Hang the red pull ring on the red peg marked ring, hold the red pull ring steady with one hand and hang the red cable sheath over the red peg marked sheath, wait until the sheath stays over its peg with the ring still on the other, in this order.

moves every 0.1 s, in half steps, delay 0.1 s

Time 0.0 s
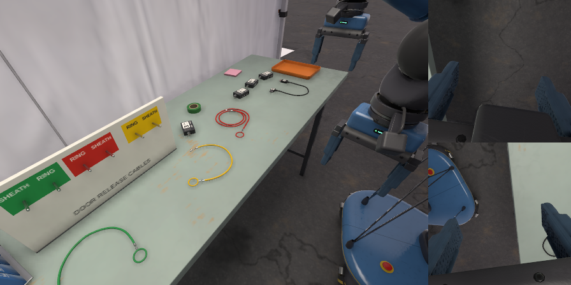C541 R584568405496600500422497563094e661536409 L560586315490599500569507428094e644545314

hold
B501500500
B504502500
B507504501
B511506501
B515507501
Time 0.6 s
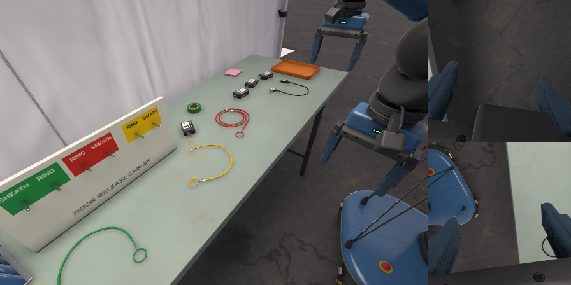C541 R582568404496600500422497563094e659536409 L559585315490599500569507428094e642545314

B519509502
B521510502
B524512502
B527513503
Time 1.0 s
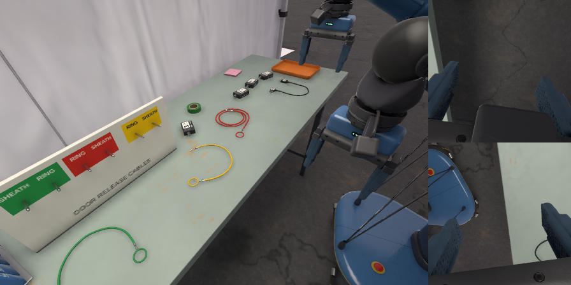C541 R571568404496600500422497562094e647536409 L548586314490599500569507428094e631545313

B530514503
B531515503
B533516503
B535517503
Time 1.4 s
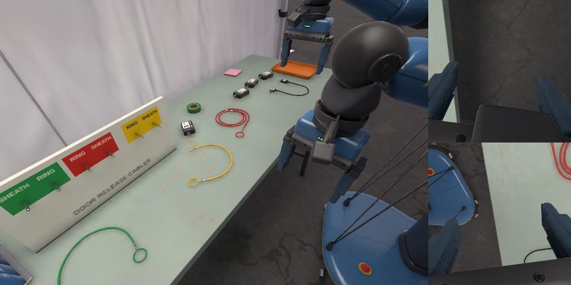C541 R558568402496600500421497562094e635536408 L536586313490599500570507429094e620545313

B536518503
L500500500 B537518504
B537518504
B537518503
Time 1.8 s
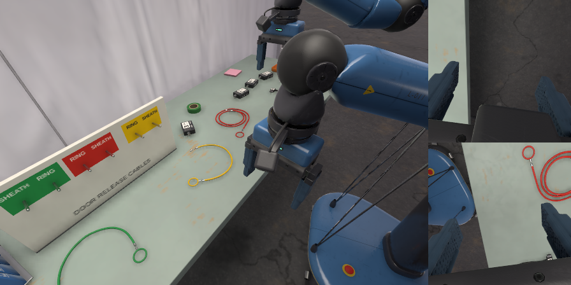C541 R537568400496600499420497561094e612536407 L516586311490599500571507430094e598545312

B537518503
B536518504
B535517504
B533516503
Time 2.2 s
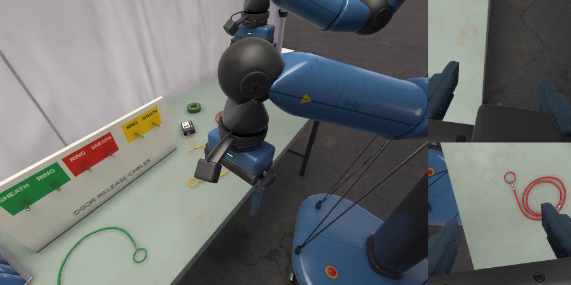C541 R518568398496600499420497560094e594536406 L498586308490600500571507430094e580545310

R502498500 B532515503
B529514503
B527513502
B524512502
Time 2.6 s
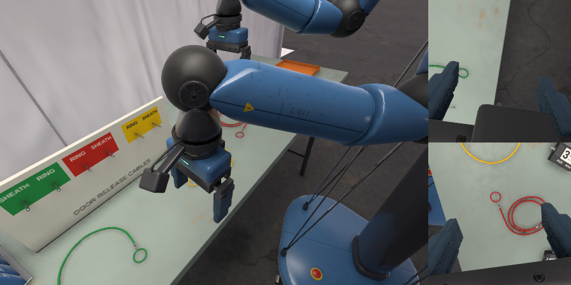C541 R504568397496600499419497559094e582536405 L485586307490600500572507431094e569545309

B522511502
B518509502
B515507501
B511505501
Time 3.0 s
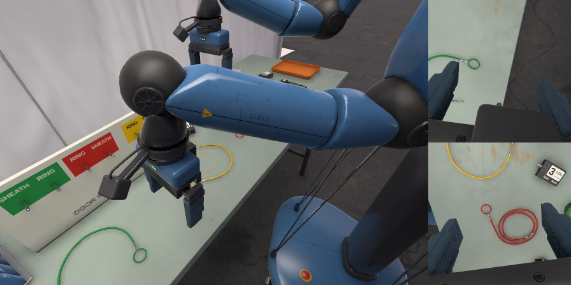C541 R493568395496600499419497559094e570536404 L474586305490600500572507431094e558545308

B508504501
hold
hold
hold
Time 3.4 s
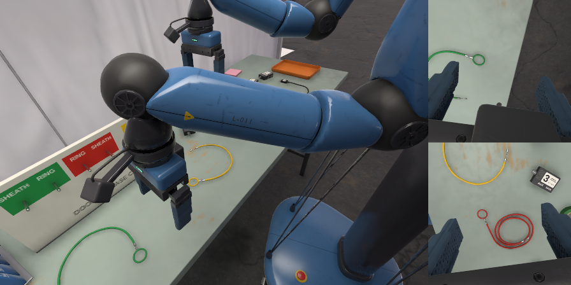C541 R489568395496600499419497558094e566536404 L470586305490600500572507431094e554545308

hold
hold
hold
R497514514496496498497 L492512537509468505497
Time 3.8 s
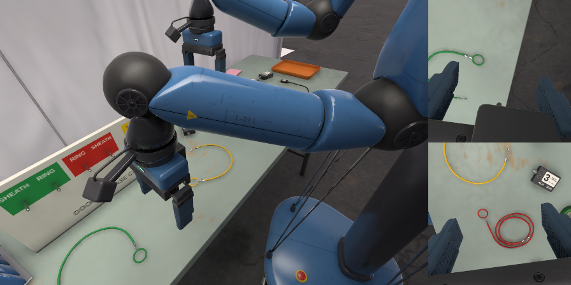C541 R490568395496600499419497558094e566536404 L471586304490599500572507431094e555545308

R497526528490494497494 L488522576519438510494
R500530534488494497500 L489522590525428507500
R502528534486494499500 L495518591529426505496
R502528534486494501497 L499518591530426503500
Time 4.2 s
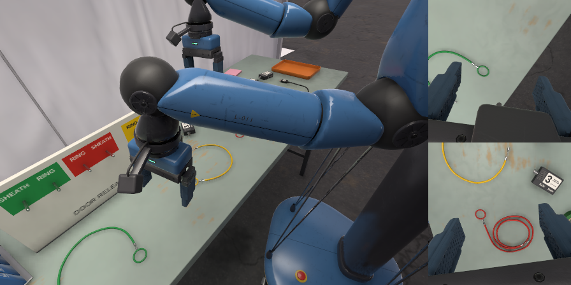C541 R489573400498600493417502555088e567537407 L468589317484599507592517465088e557545309

R502526534486494501494 L503516590532426501497
R504526534486496501500 L509514588534426496500
R505524534486496501496 L515512587537426492497
R505524534484496504500 L519510587539428488500
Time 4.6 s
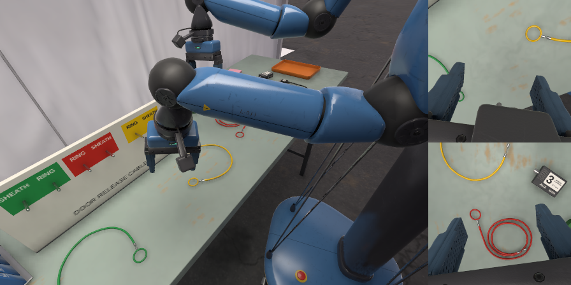C541 R489579407498598482415508551082e568537411 L469593337477595518595519524081e560546310

R506522536484498506497 L523508582539430486497
R508522535484500506500 L528508580538430482500
R509522533484500506497 L532506577540432478497
R511522533485500508500 L534506575540434474500
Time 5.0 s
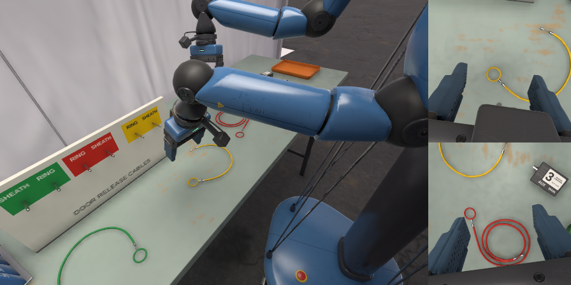C541 R490584415495595470413511549075e571538416 L474595356473591531568495573075e564546309

R509522533485502510496 L537508571539434472497
R509524533485502510500 L539508566539436470500
R511524533487504509497 L541510564541436466497
R511524533487504509500 L544510560538438464500
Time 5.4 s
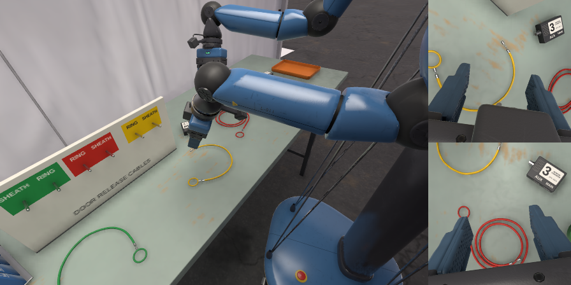C541 R492590423489590459413511548068e574539420 L481597372472585544520461590069e568546307

R511526531487506511497 L546510556538440462497
R513528531489506511500 L548514551538440458500
R513528529491506511500 L549516547538442456497
R511528529491508511500 L549516545535444454500
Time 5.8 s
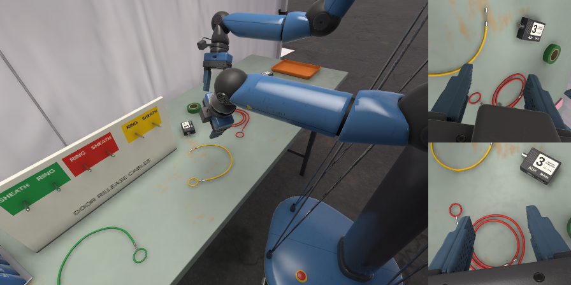C541 R495596430480585451414509550062e578540423 L491600385473579555465439571063e571546305

R513530529491508511495 L550518541535444452497
R513532527493508511500 L550520537533446450500
R513532527493510511500 L550522533533448448497
R513532527493510511500 L549524529533448446500
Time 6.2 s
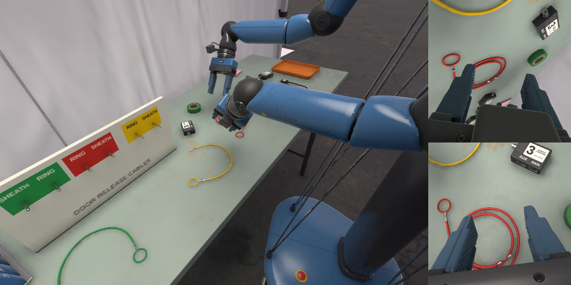C541 R498603436470579446417506555057e581540425 L502604394475573564421447529057e573545302

R513532527495510511495 L551526525530448445500
R513532527497510510500 L551526523530450443500
R511530525497510510500 L546526519526454445500
R508518515 L527516509517472466500
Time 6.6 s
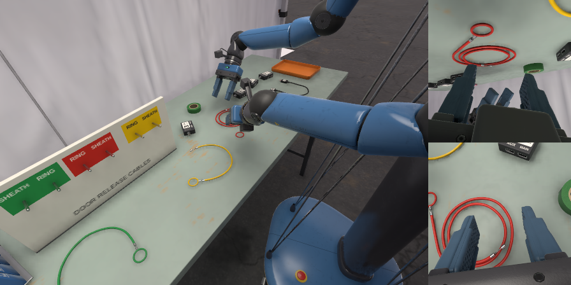C541 R500610442460574446421502561052e583541427 L513610400477566571403484484054e573545299

R503504506500502502500 L508504503505492489497
hold
L500498500500500500500
hold
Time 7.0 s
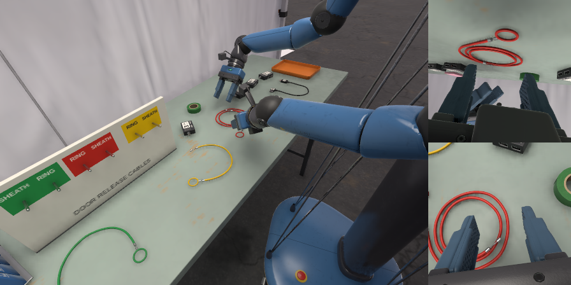C541 R501612445456572446422500563052e584541428 L517612402478565573404500471054e573545298

hold
hold
R491524489500502500494 L497524510500500500497
R482548482500504500500 L492546519500500502495
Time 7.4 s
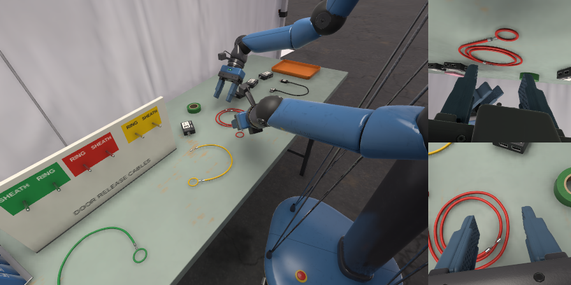C541 R501614443456572446423500564052e583540428 L517614403478565573404500471048e572545300

R482552482 L490550521
R487546487500502500494 L492544517
R493534493 L495534509
R498522498500502500494 L500524500
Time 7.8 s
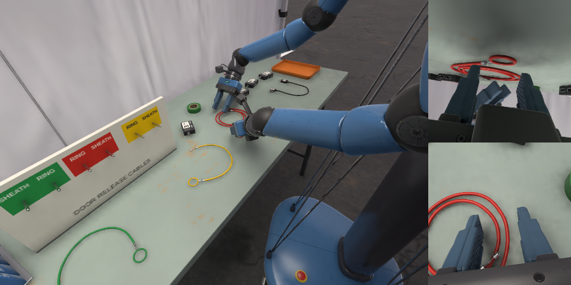C541 R497624440455572447424500565042e578538430 L515623406477564573404499471046e568546305

R502510498 L502512498
R502502500500500500494
hold
R500502500500500498494 L500502498500500498494
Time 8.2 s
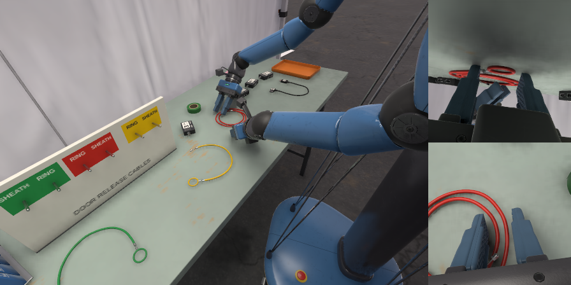C541 R497626440455571447424500565030e575537432 L515625406477564573404499471046e567546307

hold
R502502498500500500494
hold
R504502498500500500494 L500502500500500500494
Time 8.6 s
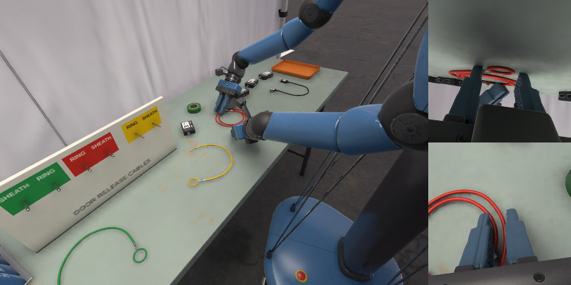C541 R497626441455572447424500565018e575537432 L515625406477564574404500471040e567546307

hold
R500502500500500498496 L500502500498500500494
hold
R498502500500500500497 L500502500500500500494
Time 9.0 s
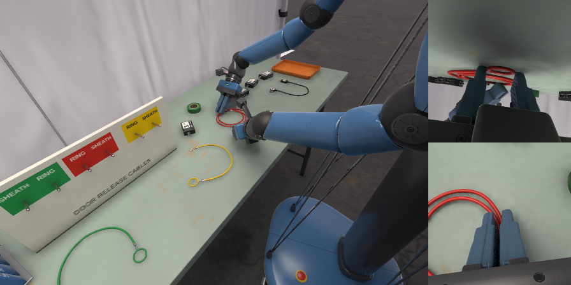C541 R498626440455572447424501565009e575537432 L515625406477564573404500471032e567546307

hold
hold
hold
R498474498 L498476500
R500446498502498504500 L498450500500504504500
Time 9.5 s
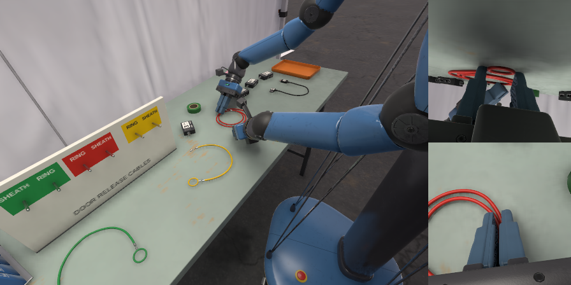C541 R498626440455572447424500565008e575537432 L515625406477564574404500471031e567546307

R503436494505496512500 L498446498503510514500
R507438487508496519500 L497456494504516520500
R507440485509494525500 L495462494507520525500
R505442487509494527500 L496466496507522527500
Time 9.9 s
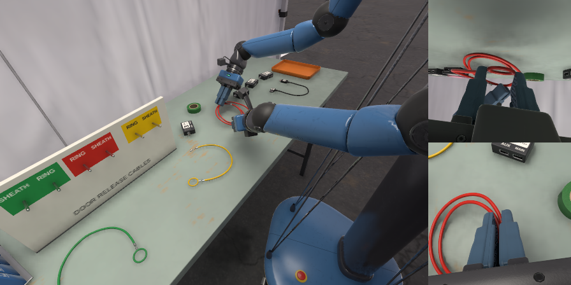C541 R498613439450570449423492563008e586542424 L514615405477561576403492478031e570545302

R503442488511494527500 L493468495507524529500
R502444484511492529500 L491468493505524530500
R502446480511492529500 L489468491503522530500
R502446480513494527500 L487468489501522530500
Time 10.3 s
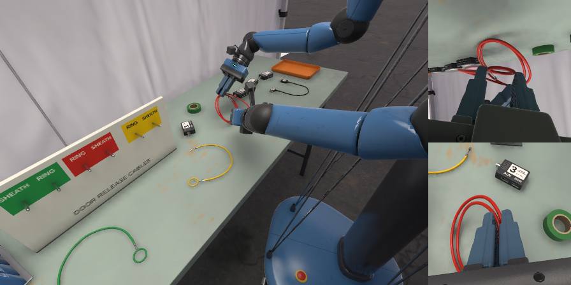C541 R499601436439563451424471558008e596545416 L513608404479553582405471494031e573545300

R502448478513494527500 L487468487501520530500
R502450476511494527500 L486470485499520530500
R502452476513494527500 L484468486499520532500
R500454476513494527500 L482468486497520530500
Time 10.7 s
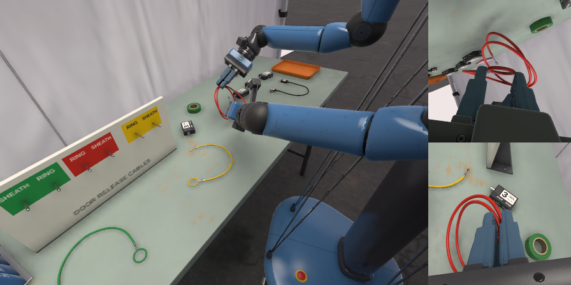C541 R500588430428552454430448550008e606546409 L510600401481547586416447511031e576545299

R497456472513494527500 L480470484495518531500
R497456470515494527500 L478468482495518533500
R499458470515494527500 L478468480495518533500
R499458470513496527500 L478468480493516533500
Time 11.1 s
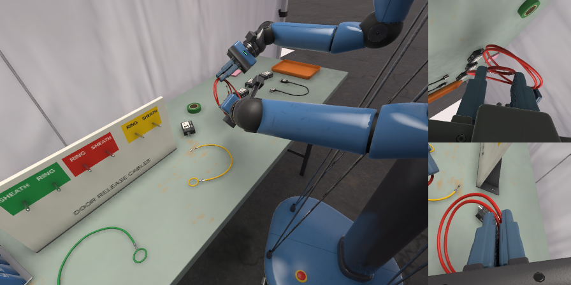C541 R499579425422544456439432541008e611546405 L506594397482546587432431522031e578545300

R497460470513496527500 L478466480493514533500
R497462468515496525500 L478466478491514533500
R495464466515496525500 L475468476491512533500
R494464464515496527500 L475468474491510533500
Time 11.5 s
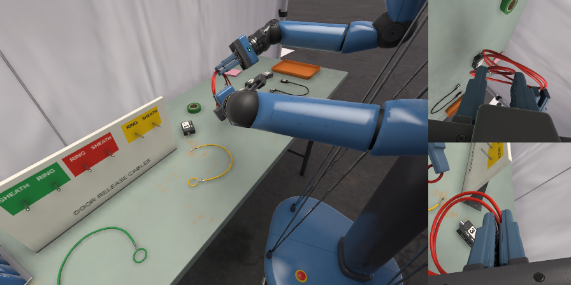C541 R499571418416532457453418531008e617545402 L501586392480546587455417533031e579544300

R494466464515496527500 L475466474490510535500
R494466464517498526500 L475466472490510535500
R492468463517498524500 L475466470489508533500
R492470461515498525500 L475466470487506533500
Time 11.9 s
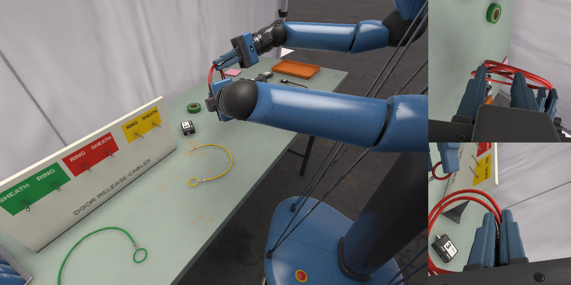C541 R497563410411520458470407519008e622544401 L495579386475546585481412542031e581544301

R492470461515498527500 L475466470488504535500
R492472461517498526500 L475466468488504535500
R492474461517498524500 L474466466487504533500
R492476463514500523500 L477468468489502531500
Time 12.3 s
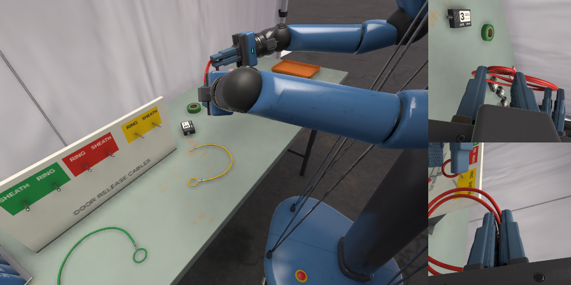C541 R496557401409507458489401507008e625544403 L490571380466546582506414551031e584544301

R496484476510500515500 L486480483494502521500
L496494496
hold
hold
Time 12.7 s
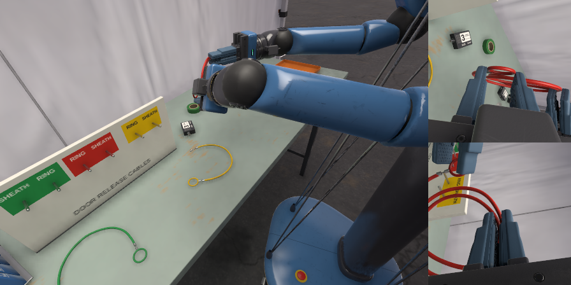C541 R495553396409500459500400500008e626544404 L486567375460545580520419555031e585543302

hold
hold
hold
hold
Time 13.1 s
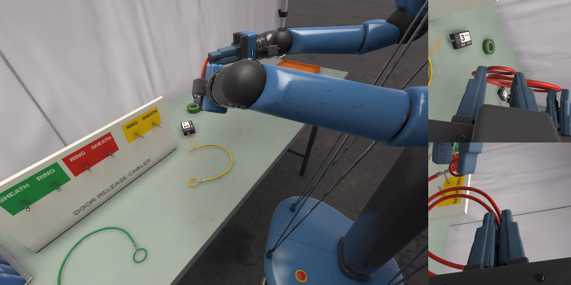C541 R495553396409500458500400500008e626544404 L486567375460545580520419555031e585543302

hold
hold
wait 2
B500504498
B500511495
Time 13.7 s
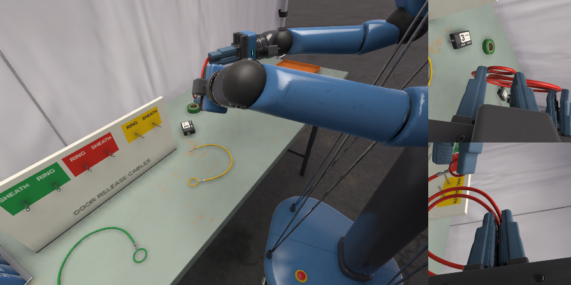C541 R495553396409500458500400500008e626544404 L486567375460545580520419555031e585543302

B500517492
L497500492 B499522490
B499528487
B500534484
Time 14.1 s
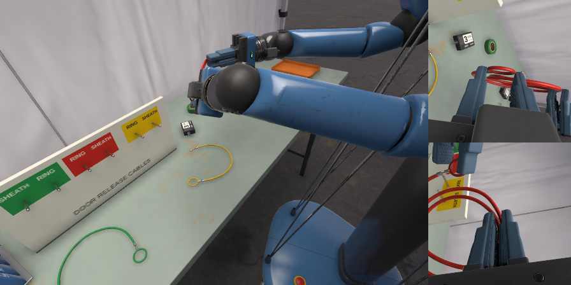C541 R493553390408500462500400500008e624544394 L484567370463545581522419555031e580543293

B500538482
B500542480
B500545479
B500548477
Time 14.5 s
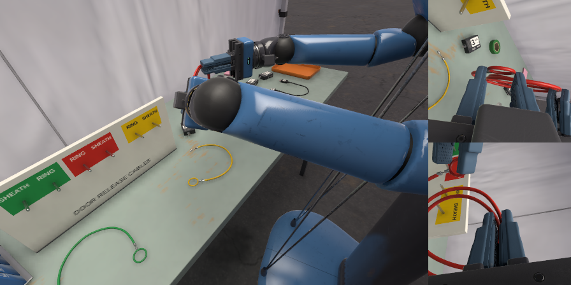C541 R488553380406500467500400500008e619544376 L478567360468545583525419553031e569543277

B500552475
B500554474
B500555474
B500556474
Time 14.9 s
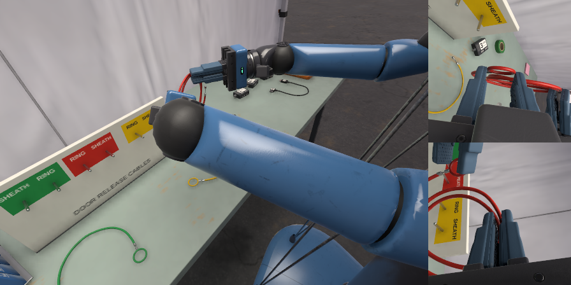C541 R482553369403500474500400500008e614544358 L471567350474545585529419551031e558543263

B500557473
B500556473
B500555474
B500553475
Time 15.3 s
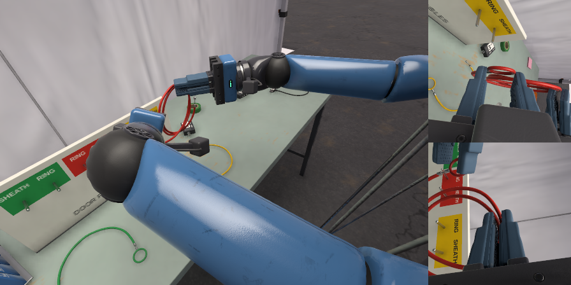C541 R474553355402500482500400500008e605544334 L461567337481545587533419549031e541543244

B500550476
B500548478
B500544479
B500540481
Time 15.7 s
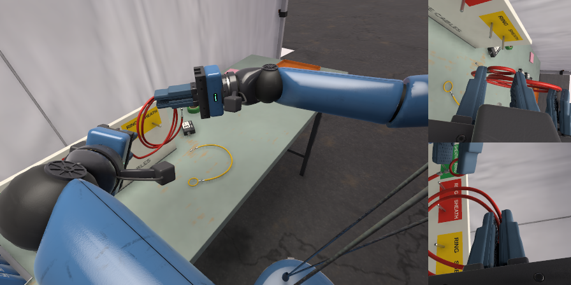C541 R466553344401500489500400500008e594544313 L452567327488545588536419546031e524543228

B499535483
B499531486
B500525488
B500520490
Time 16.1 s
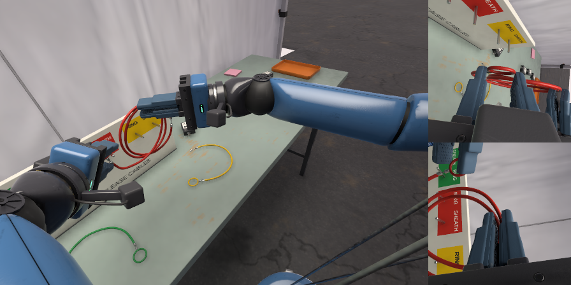C541 R460553337400500494500400500008e586544299 L445567321492545589539419544031e512544218

B500513493
B500508497
hold
hold
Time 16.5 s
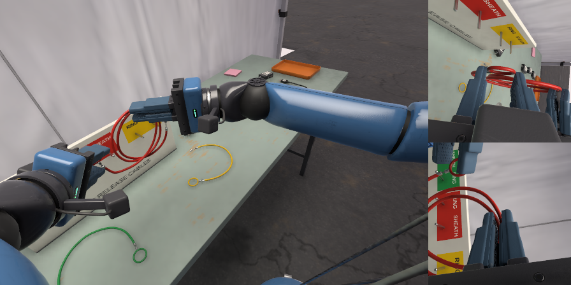C541 R458553335400501496499400500008e583544293 L442567319494545589539419544031e506543214

hold
hold
hold
hold
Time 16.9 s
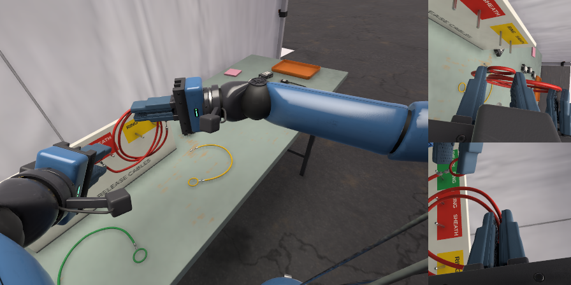C541 R458553335400500496500400500008e583544293 L443567319494545589539419544031e506543214

hold
hold
hold
hold
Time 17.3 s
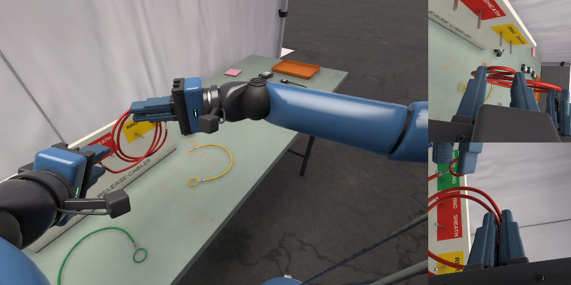C541 R458553335400500496500400500008e583544293 L442567319494545589539419544031e506543214

hold
hold
hold
R486532505500508500500 L483530512
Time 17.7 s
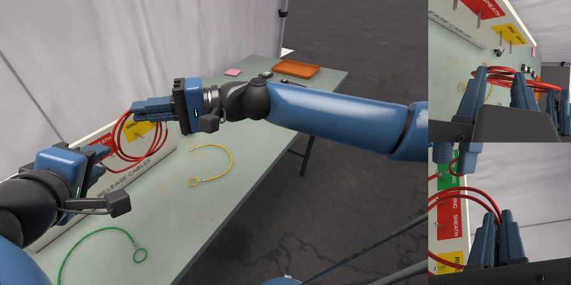C541 R458553335400500496500400500008e583544293 L443567319494545589539419544031e506543214

R471564511500514502500 L464558524
R465576514500516502500 L457568529500498500500
R465576516500518500500 L457570529
R469574515500516498500 L459568526
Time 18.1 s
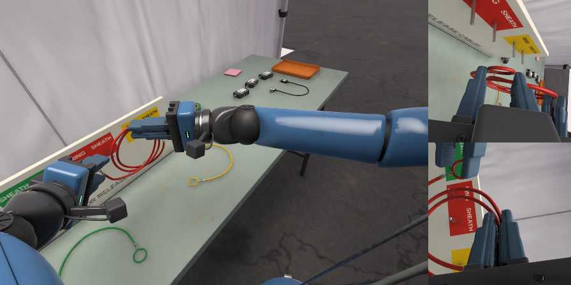C541 R451569338400499508501400500008e578545299 L434581325493545589539419544031e498545221

R471568513500514498500 L462558526
R471548513502510500500 L466538526498498500500
R473528515502506500500 L468520525
R474518519 L470512525
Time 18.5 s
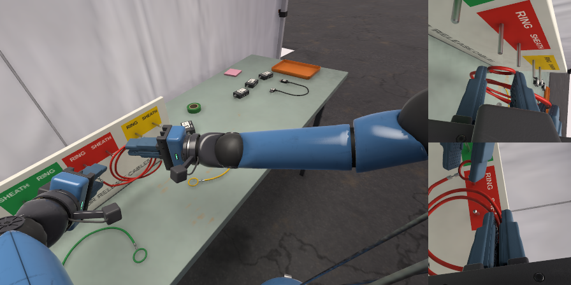C541 R445580340401500515500400500008e571546302 L427590330492545589539419544031e492546227

R474514519 L472508525
R477512514 L476506521
R483512510 L480506516
R487512507 L483508514
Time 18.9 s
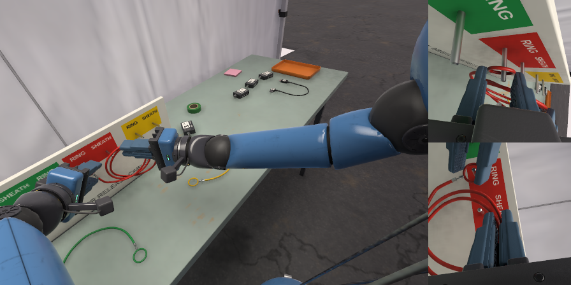C541 R439583344401500516500400500008e562546306 L420592336492545589539419544031e484545233

R489510507 L487508511500500500513
R492506503 L493504507
hold
R500500500
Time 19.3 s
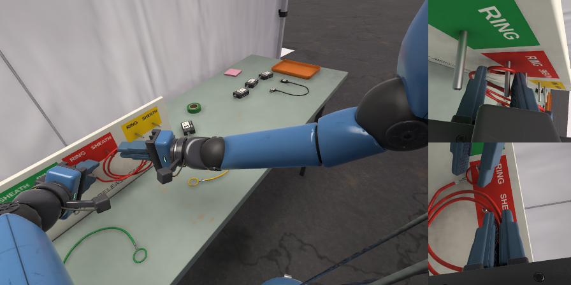C541 R437585345401500516500400500008e559545308 L418594338493545589539419544034e481545235

hold
hold
hold
hold
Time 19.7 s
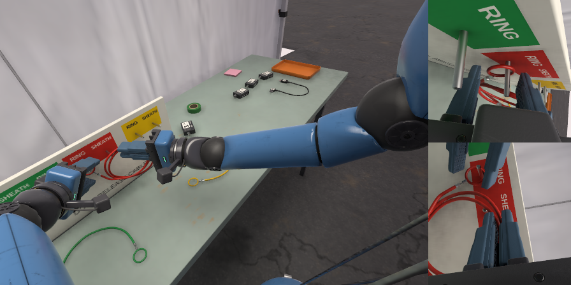C541 R437585345401500516500400500008e559545308 L418593337492545589539419544044e481545235

hold
L500500500
hold
L498500502
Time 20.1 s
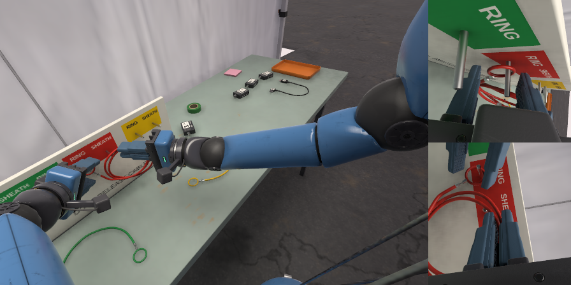C541 R437585345401500516500400500008e559545308 L418594337492545589539419544044e481545235

L496498504500500500494
L496498502
hold
hold
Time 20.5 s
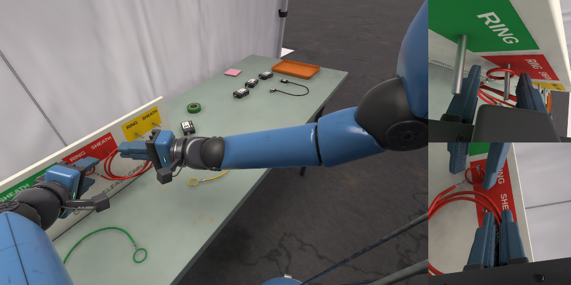C541 R437585345401500516500400500008e559545308 L418594338492545589539419544044e481545236

hold
L500500500502500500494
hold
L500500500500500500494
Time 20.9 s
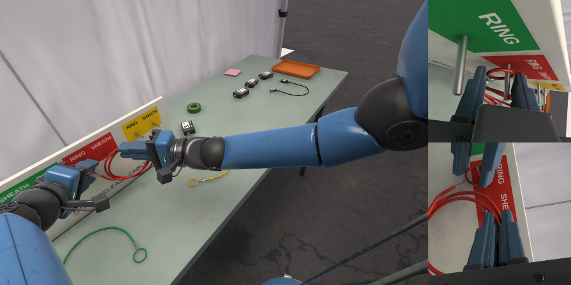C541 R437585345401500516500400500008e559545308 L418593338492544589538419544033e481545236

hold
L500500500498500500494
R500498502
R499490508500494500500
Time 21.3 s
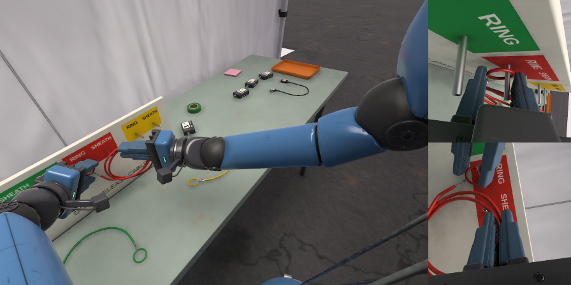C541 R437585345401500516500400500008e559545308 L417594338492545589539419544032e480545236

R494480519498488500500
R488482523498484500500
R482492524500482500500
R478500522500482500500
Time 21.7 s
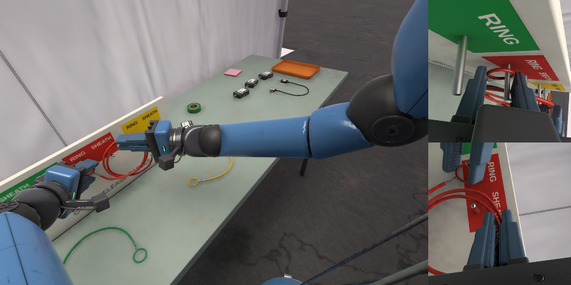C541 R435582349400500506500400500008e557545310 L417594338492545589538419544032e480545236

R478506518500482500500
R483512512500488500500
R488518503500494500500
R492522497
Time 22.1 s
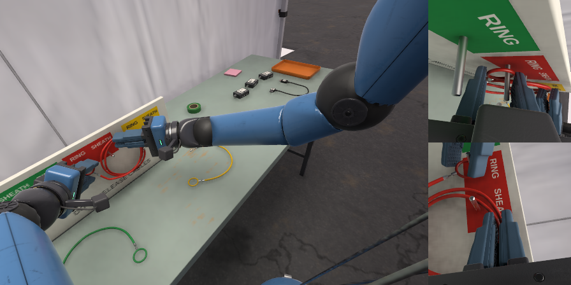C541 R431584353400500495500400501008e548543317 L417594338492545589538419544032e481545236

R494522497 L502500500
R498514498
hold
hold
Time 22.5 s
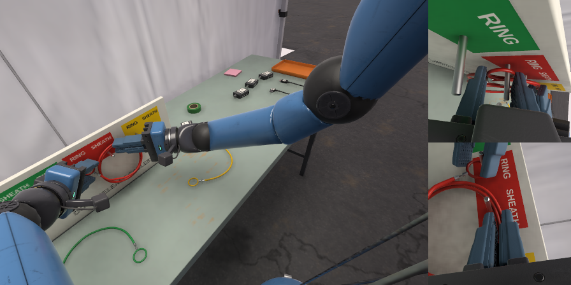C541 R430588352400500495500400501008e543541320 L418594338492545589538419544032e481545236

R500500500
hold
hold
hold
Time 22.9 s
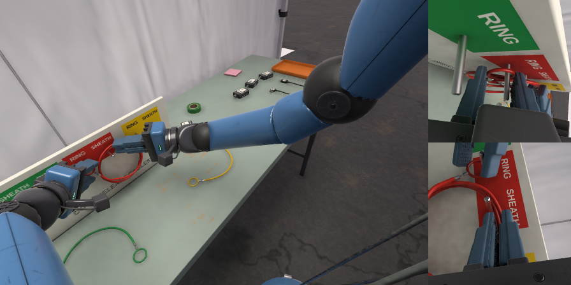C541 R430588352400500495500400500008e543541320 L418593338492545589538419544032e481545236

R500500500500500498500
hold
hold
R500500500500500500540
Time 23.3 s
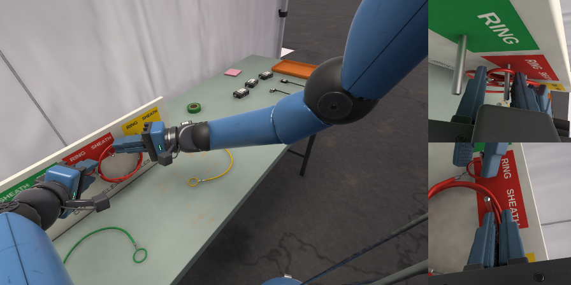C541 R430588352400500495500400501008e543541319 L418593338492545589538419544032e481545236

R500500500500500500540
R500500500500500500540
R500500500500500500540
R500500500500500500537
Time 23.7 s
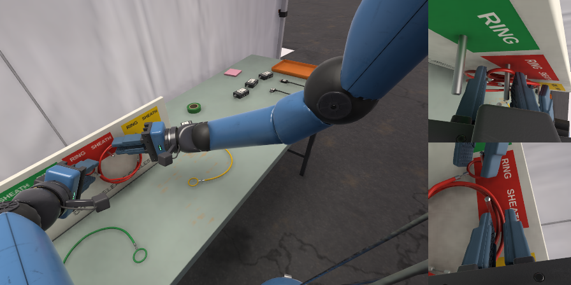C541 R430588352400500495500400501023e543541319 L418593338492545589538419544032e481545236

hold
hold
hold
hold
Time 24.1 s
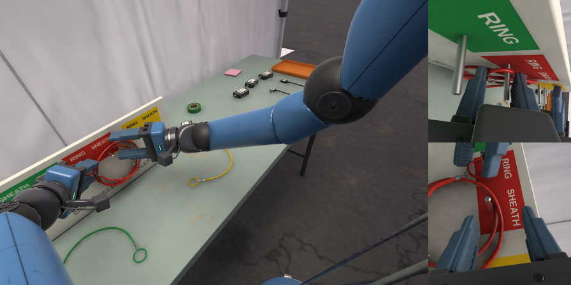C541 R430588352400500495500400501052e543541319 L418593338492545589538419544032e481545236

hold
R506500497
R517500488
R528500479
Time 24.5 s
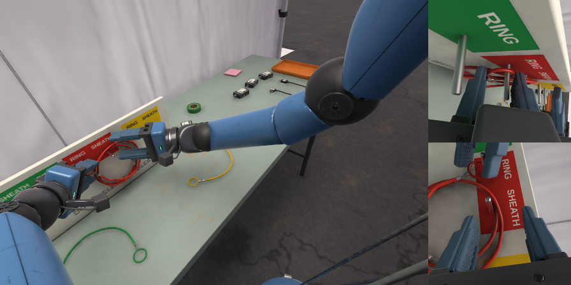C541 R432588351400500495500400501052e545542318 L418593338492545589538419544032e481545236

R534500474
R538498476500500500504
R542496478
R548494481500500502511
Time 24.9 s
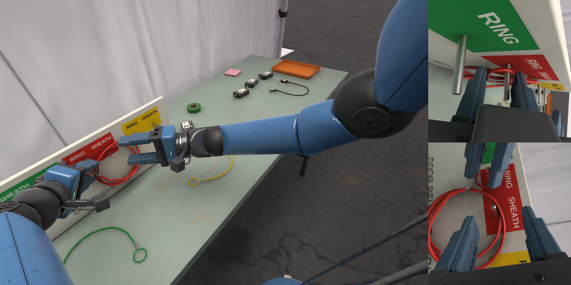C541 R439588346400501495499400501052e553544313 L418593338492545589538419544032e481545236

R557490484
R563488485500500500507
R565486487
R555488488
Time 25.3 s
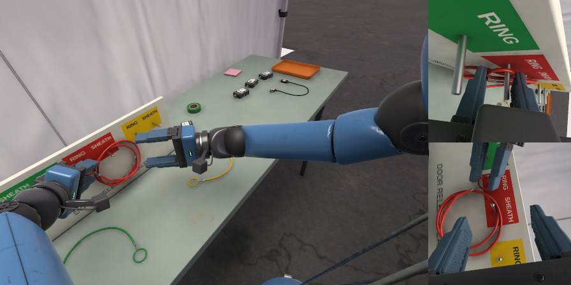C541 R452586343400501495499400500070e565546305 L418593338492545589538419544032e481545236

R529492493
hold
hold
hold
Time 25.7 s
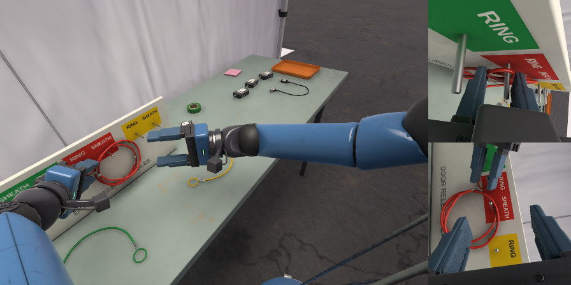C541 R458584342400500495499400501070e571546301 L418593338492545589539419544032e481545236

hold
hold
hold
L500500500500500500514
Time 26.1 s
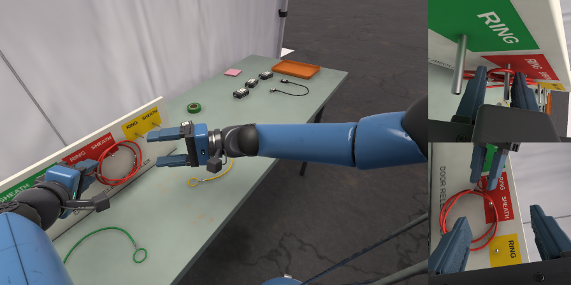C541 R458584342400500495500400501070e571546301 L418593338492545589539419544032e481545236

hold
hold
hold
hold
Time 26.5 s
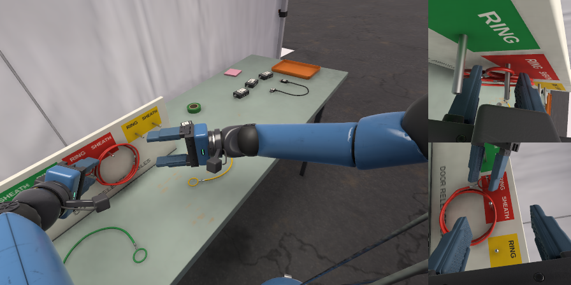C541 R457584342400500495500400501070e571546301 L418594338492545589539419544046e481545236

hold
hold
L507498489
L519496474
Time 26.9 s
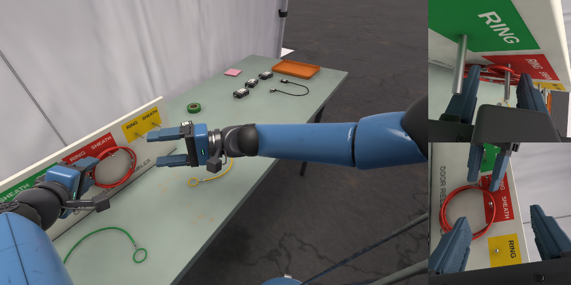C541 R457584342400500495500400501070e571546301 L418593338492545589539419544046e481545236

L528494461
L532492457502500500513
L531490451
L530486441500500500524
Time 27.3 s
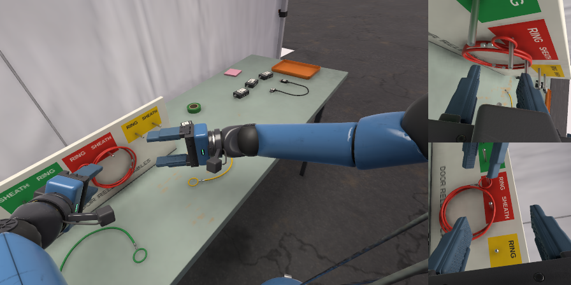C541 R457584342400500495500400501070e571546301 L424592329492545589538419544046e488546230

L529482433
L531482430
L523486449
L510494479
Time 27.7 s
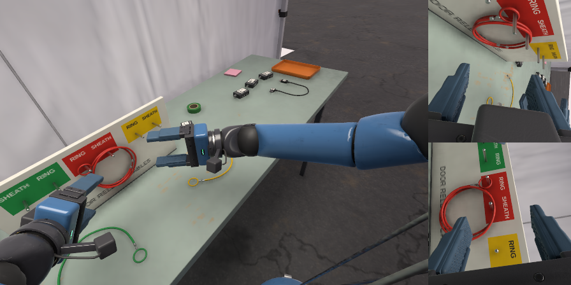C541 R457584342400500495500400501070e571546301 L431588314492545589538419544070e500545221

hold
L500502502
hold
hold
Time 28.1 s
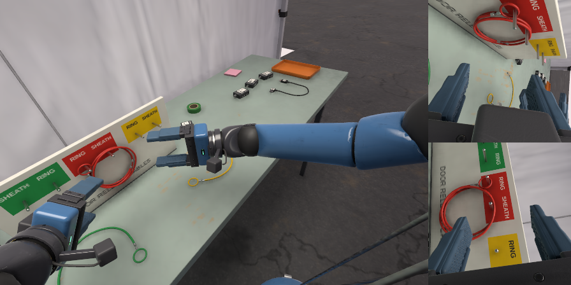C541 R457584342400500495500400501070e571546301 L431588313492545589538419544070e503545220

hold
hold
hold
hold
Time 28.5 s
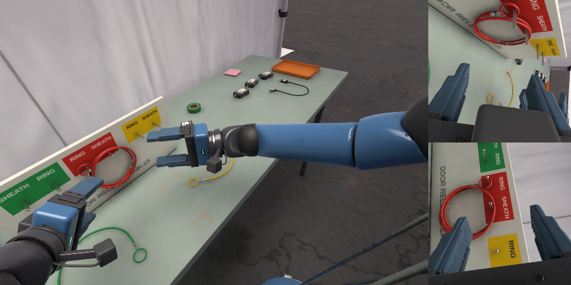C541 R458584342400500495500400501070e571546301 L431588313492545589538419544070e503545220

hold
hold
hold
hold
hold
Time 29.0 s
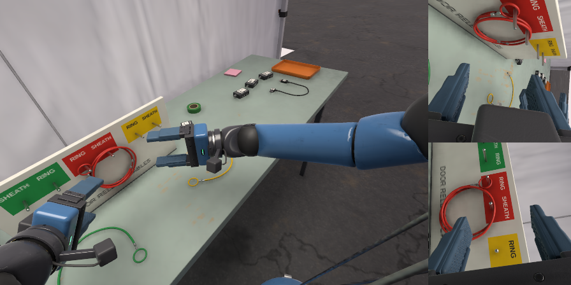C541 R457584342400500495500400501070e571546301 L431588313492545589538419544070e502545220

hold
hold
hold
hold
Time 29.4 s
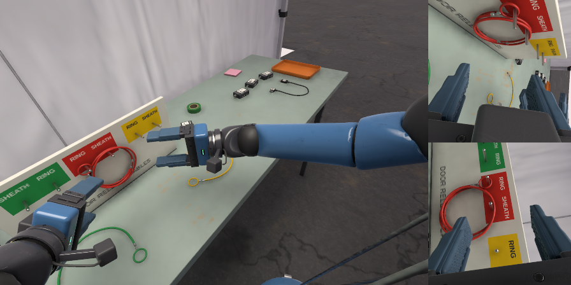C541 R457584342400500495500400501070e571546301 L431588313492545589538419544070e502545220

hold
hold
hold
hold
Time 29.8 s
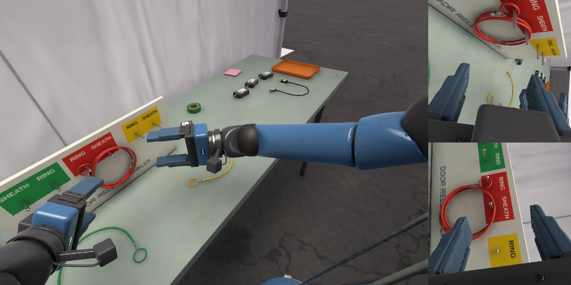C541 R457584342400500495500400501070e571546301 L431588313492545589538419544070e502545220

hold
hold
hold
hold
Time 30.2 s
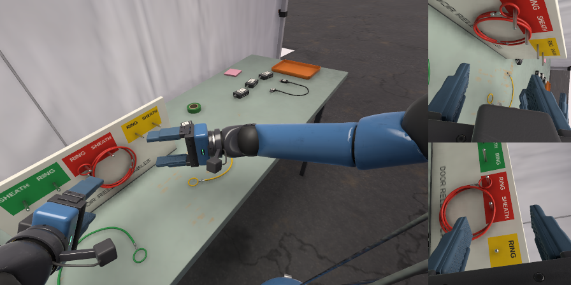C541 R457584342400500495500400501070e571546301 L431588313492545589538419544070e502545220

hold
hold
hold
hold
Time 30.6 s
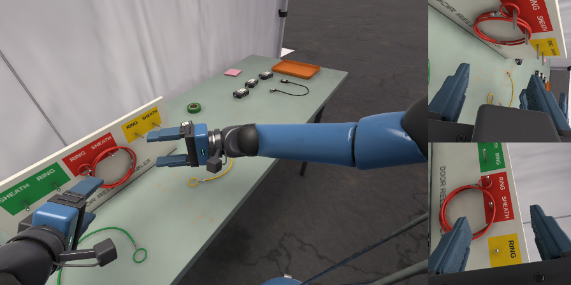C541 R457584342400500495500400501070e571546301 L431588313492545589538419544070e502545220

hold
hold
hold
hold
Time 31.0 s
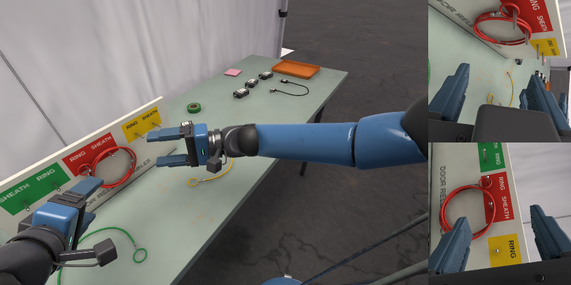C541 R457584342400500495500400501070e571546301 L431588313492545589538419544070e502545220

hold
hold
hold
hold
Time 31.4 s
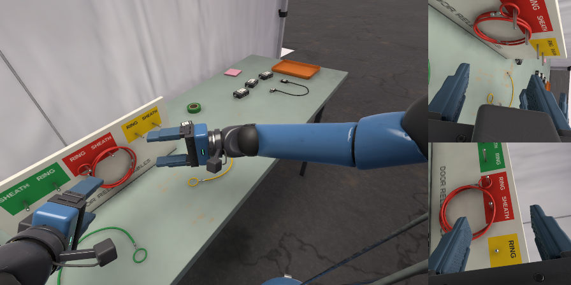C541 R457584342400500495500400501070e571546301 L431588313492545589538419544070e502545220

hold
hold
hold
hold
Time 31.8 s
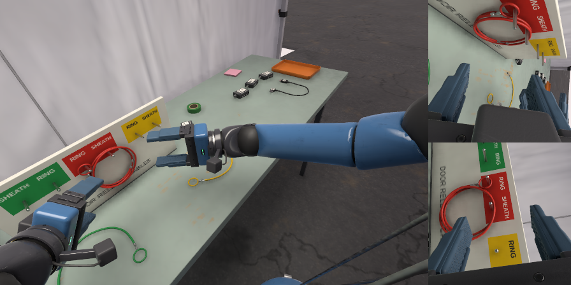C541 R457584342400500495500400501070e571546301 L431588313492545589538419544070e502545220

hold
hold
hold
hold
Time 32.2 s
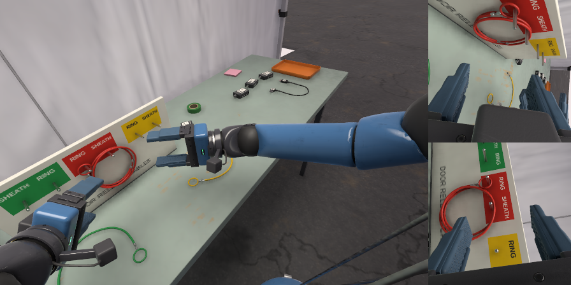C541 R457584342400500495500400501070e571546301 L431588313492545589538419544070e502545220

hold
hold
hold
hold
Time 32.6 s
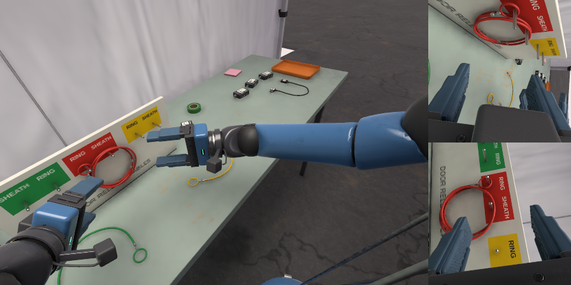C541 R457584342400500495500400501070e571546301 L431588313492545589538419544070e502545220

done
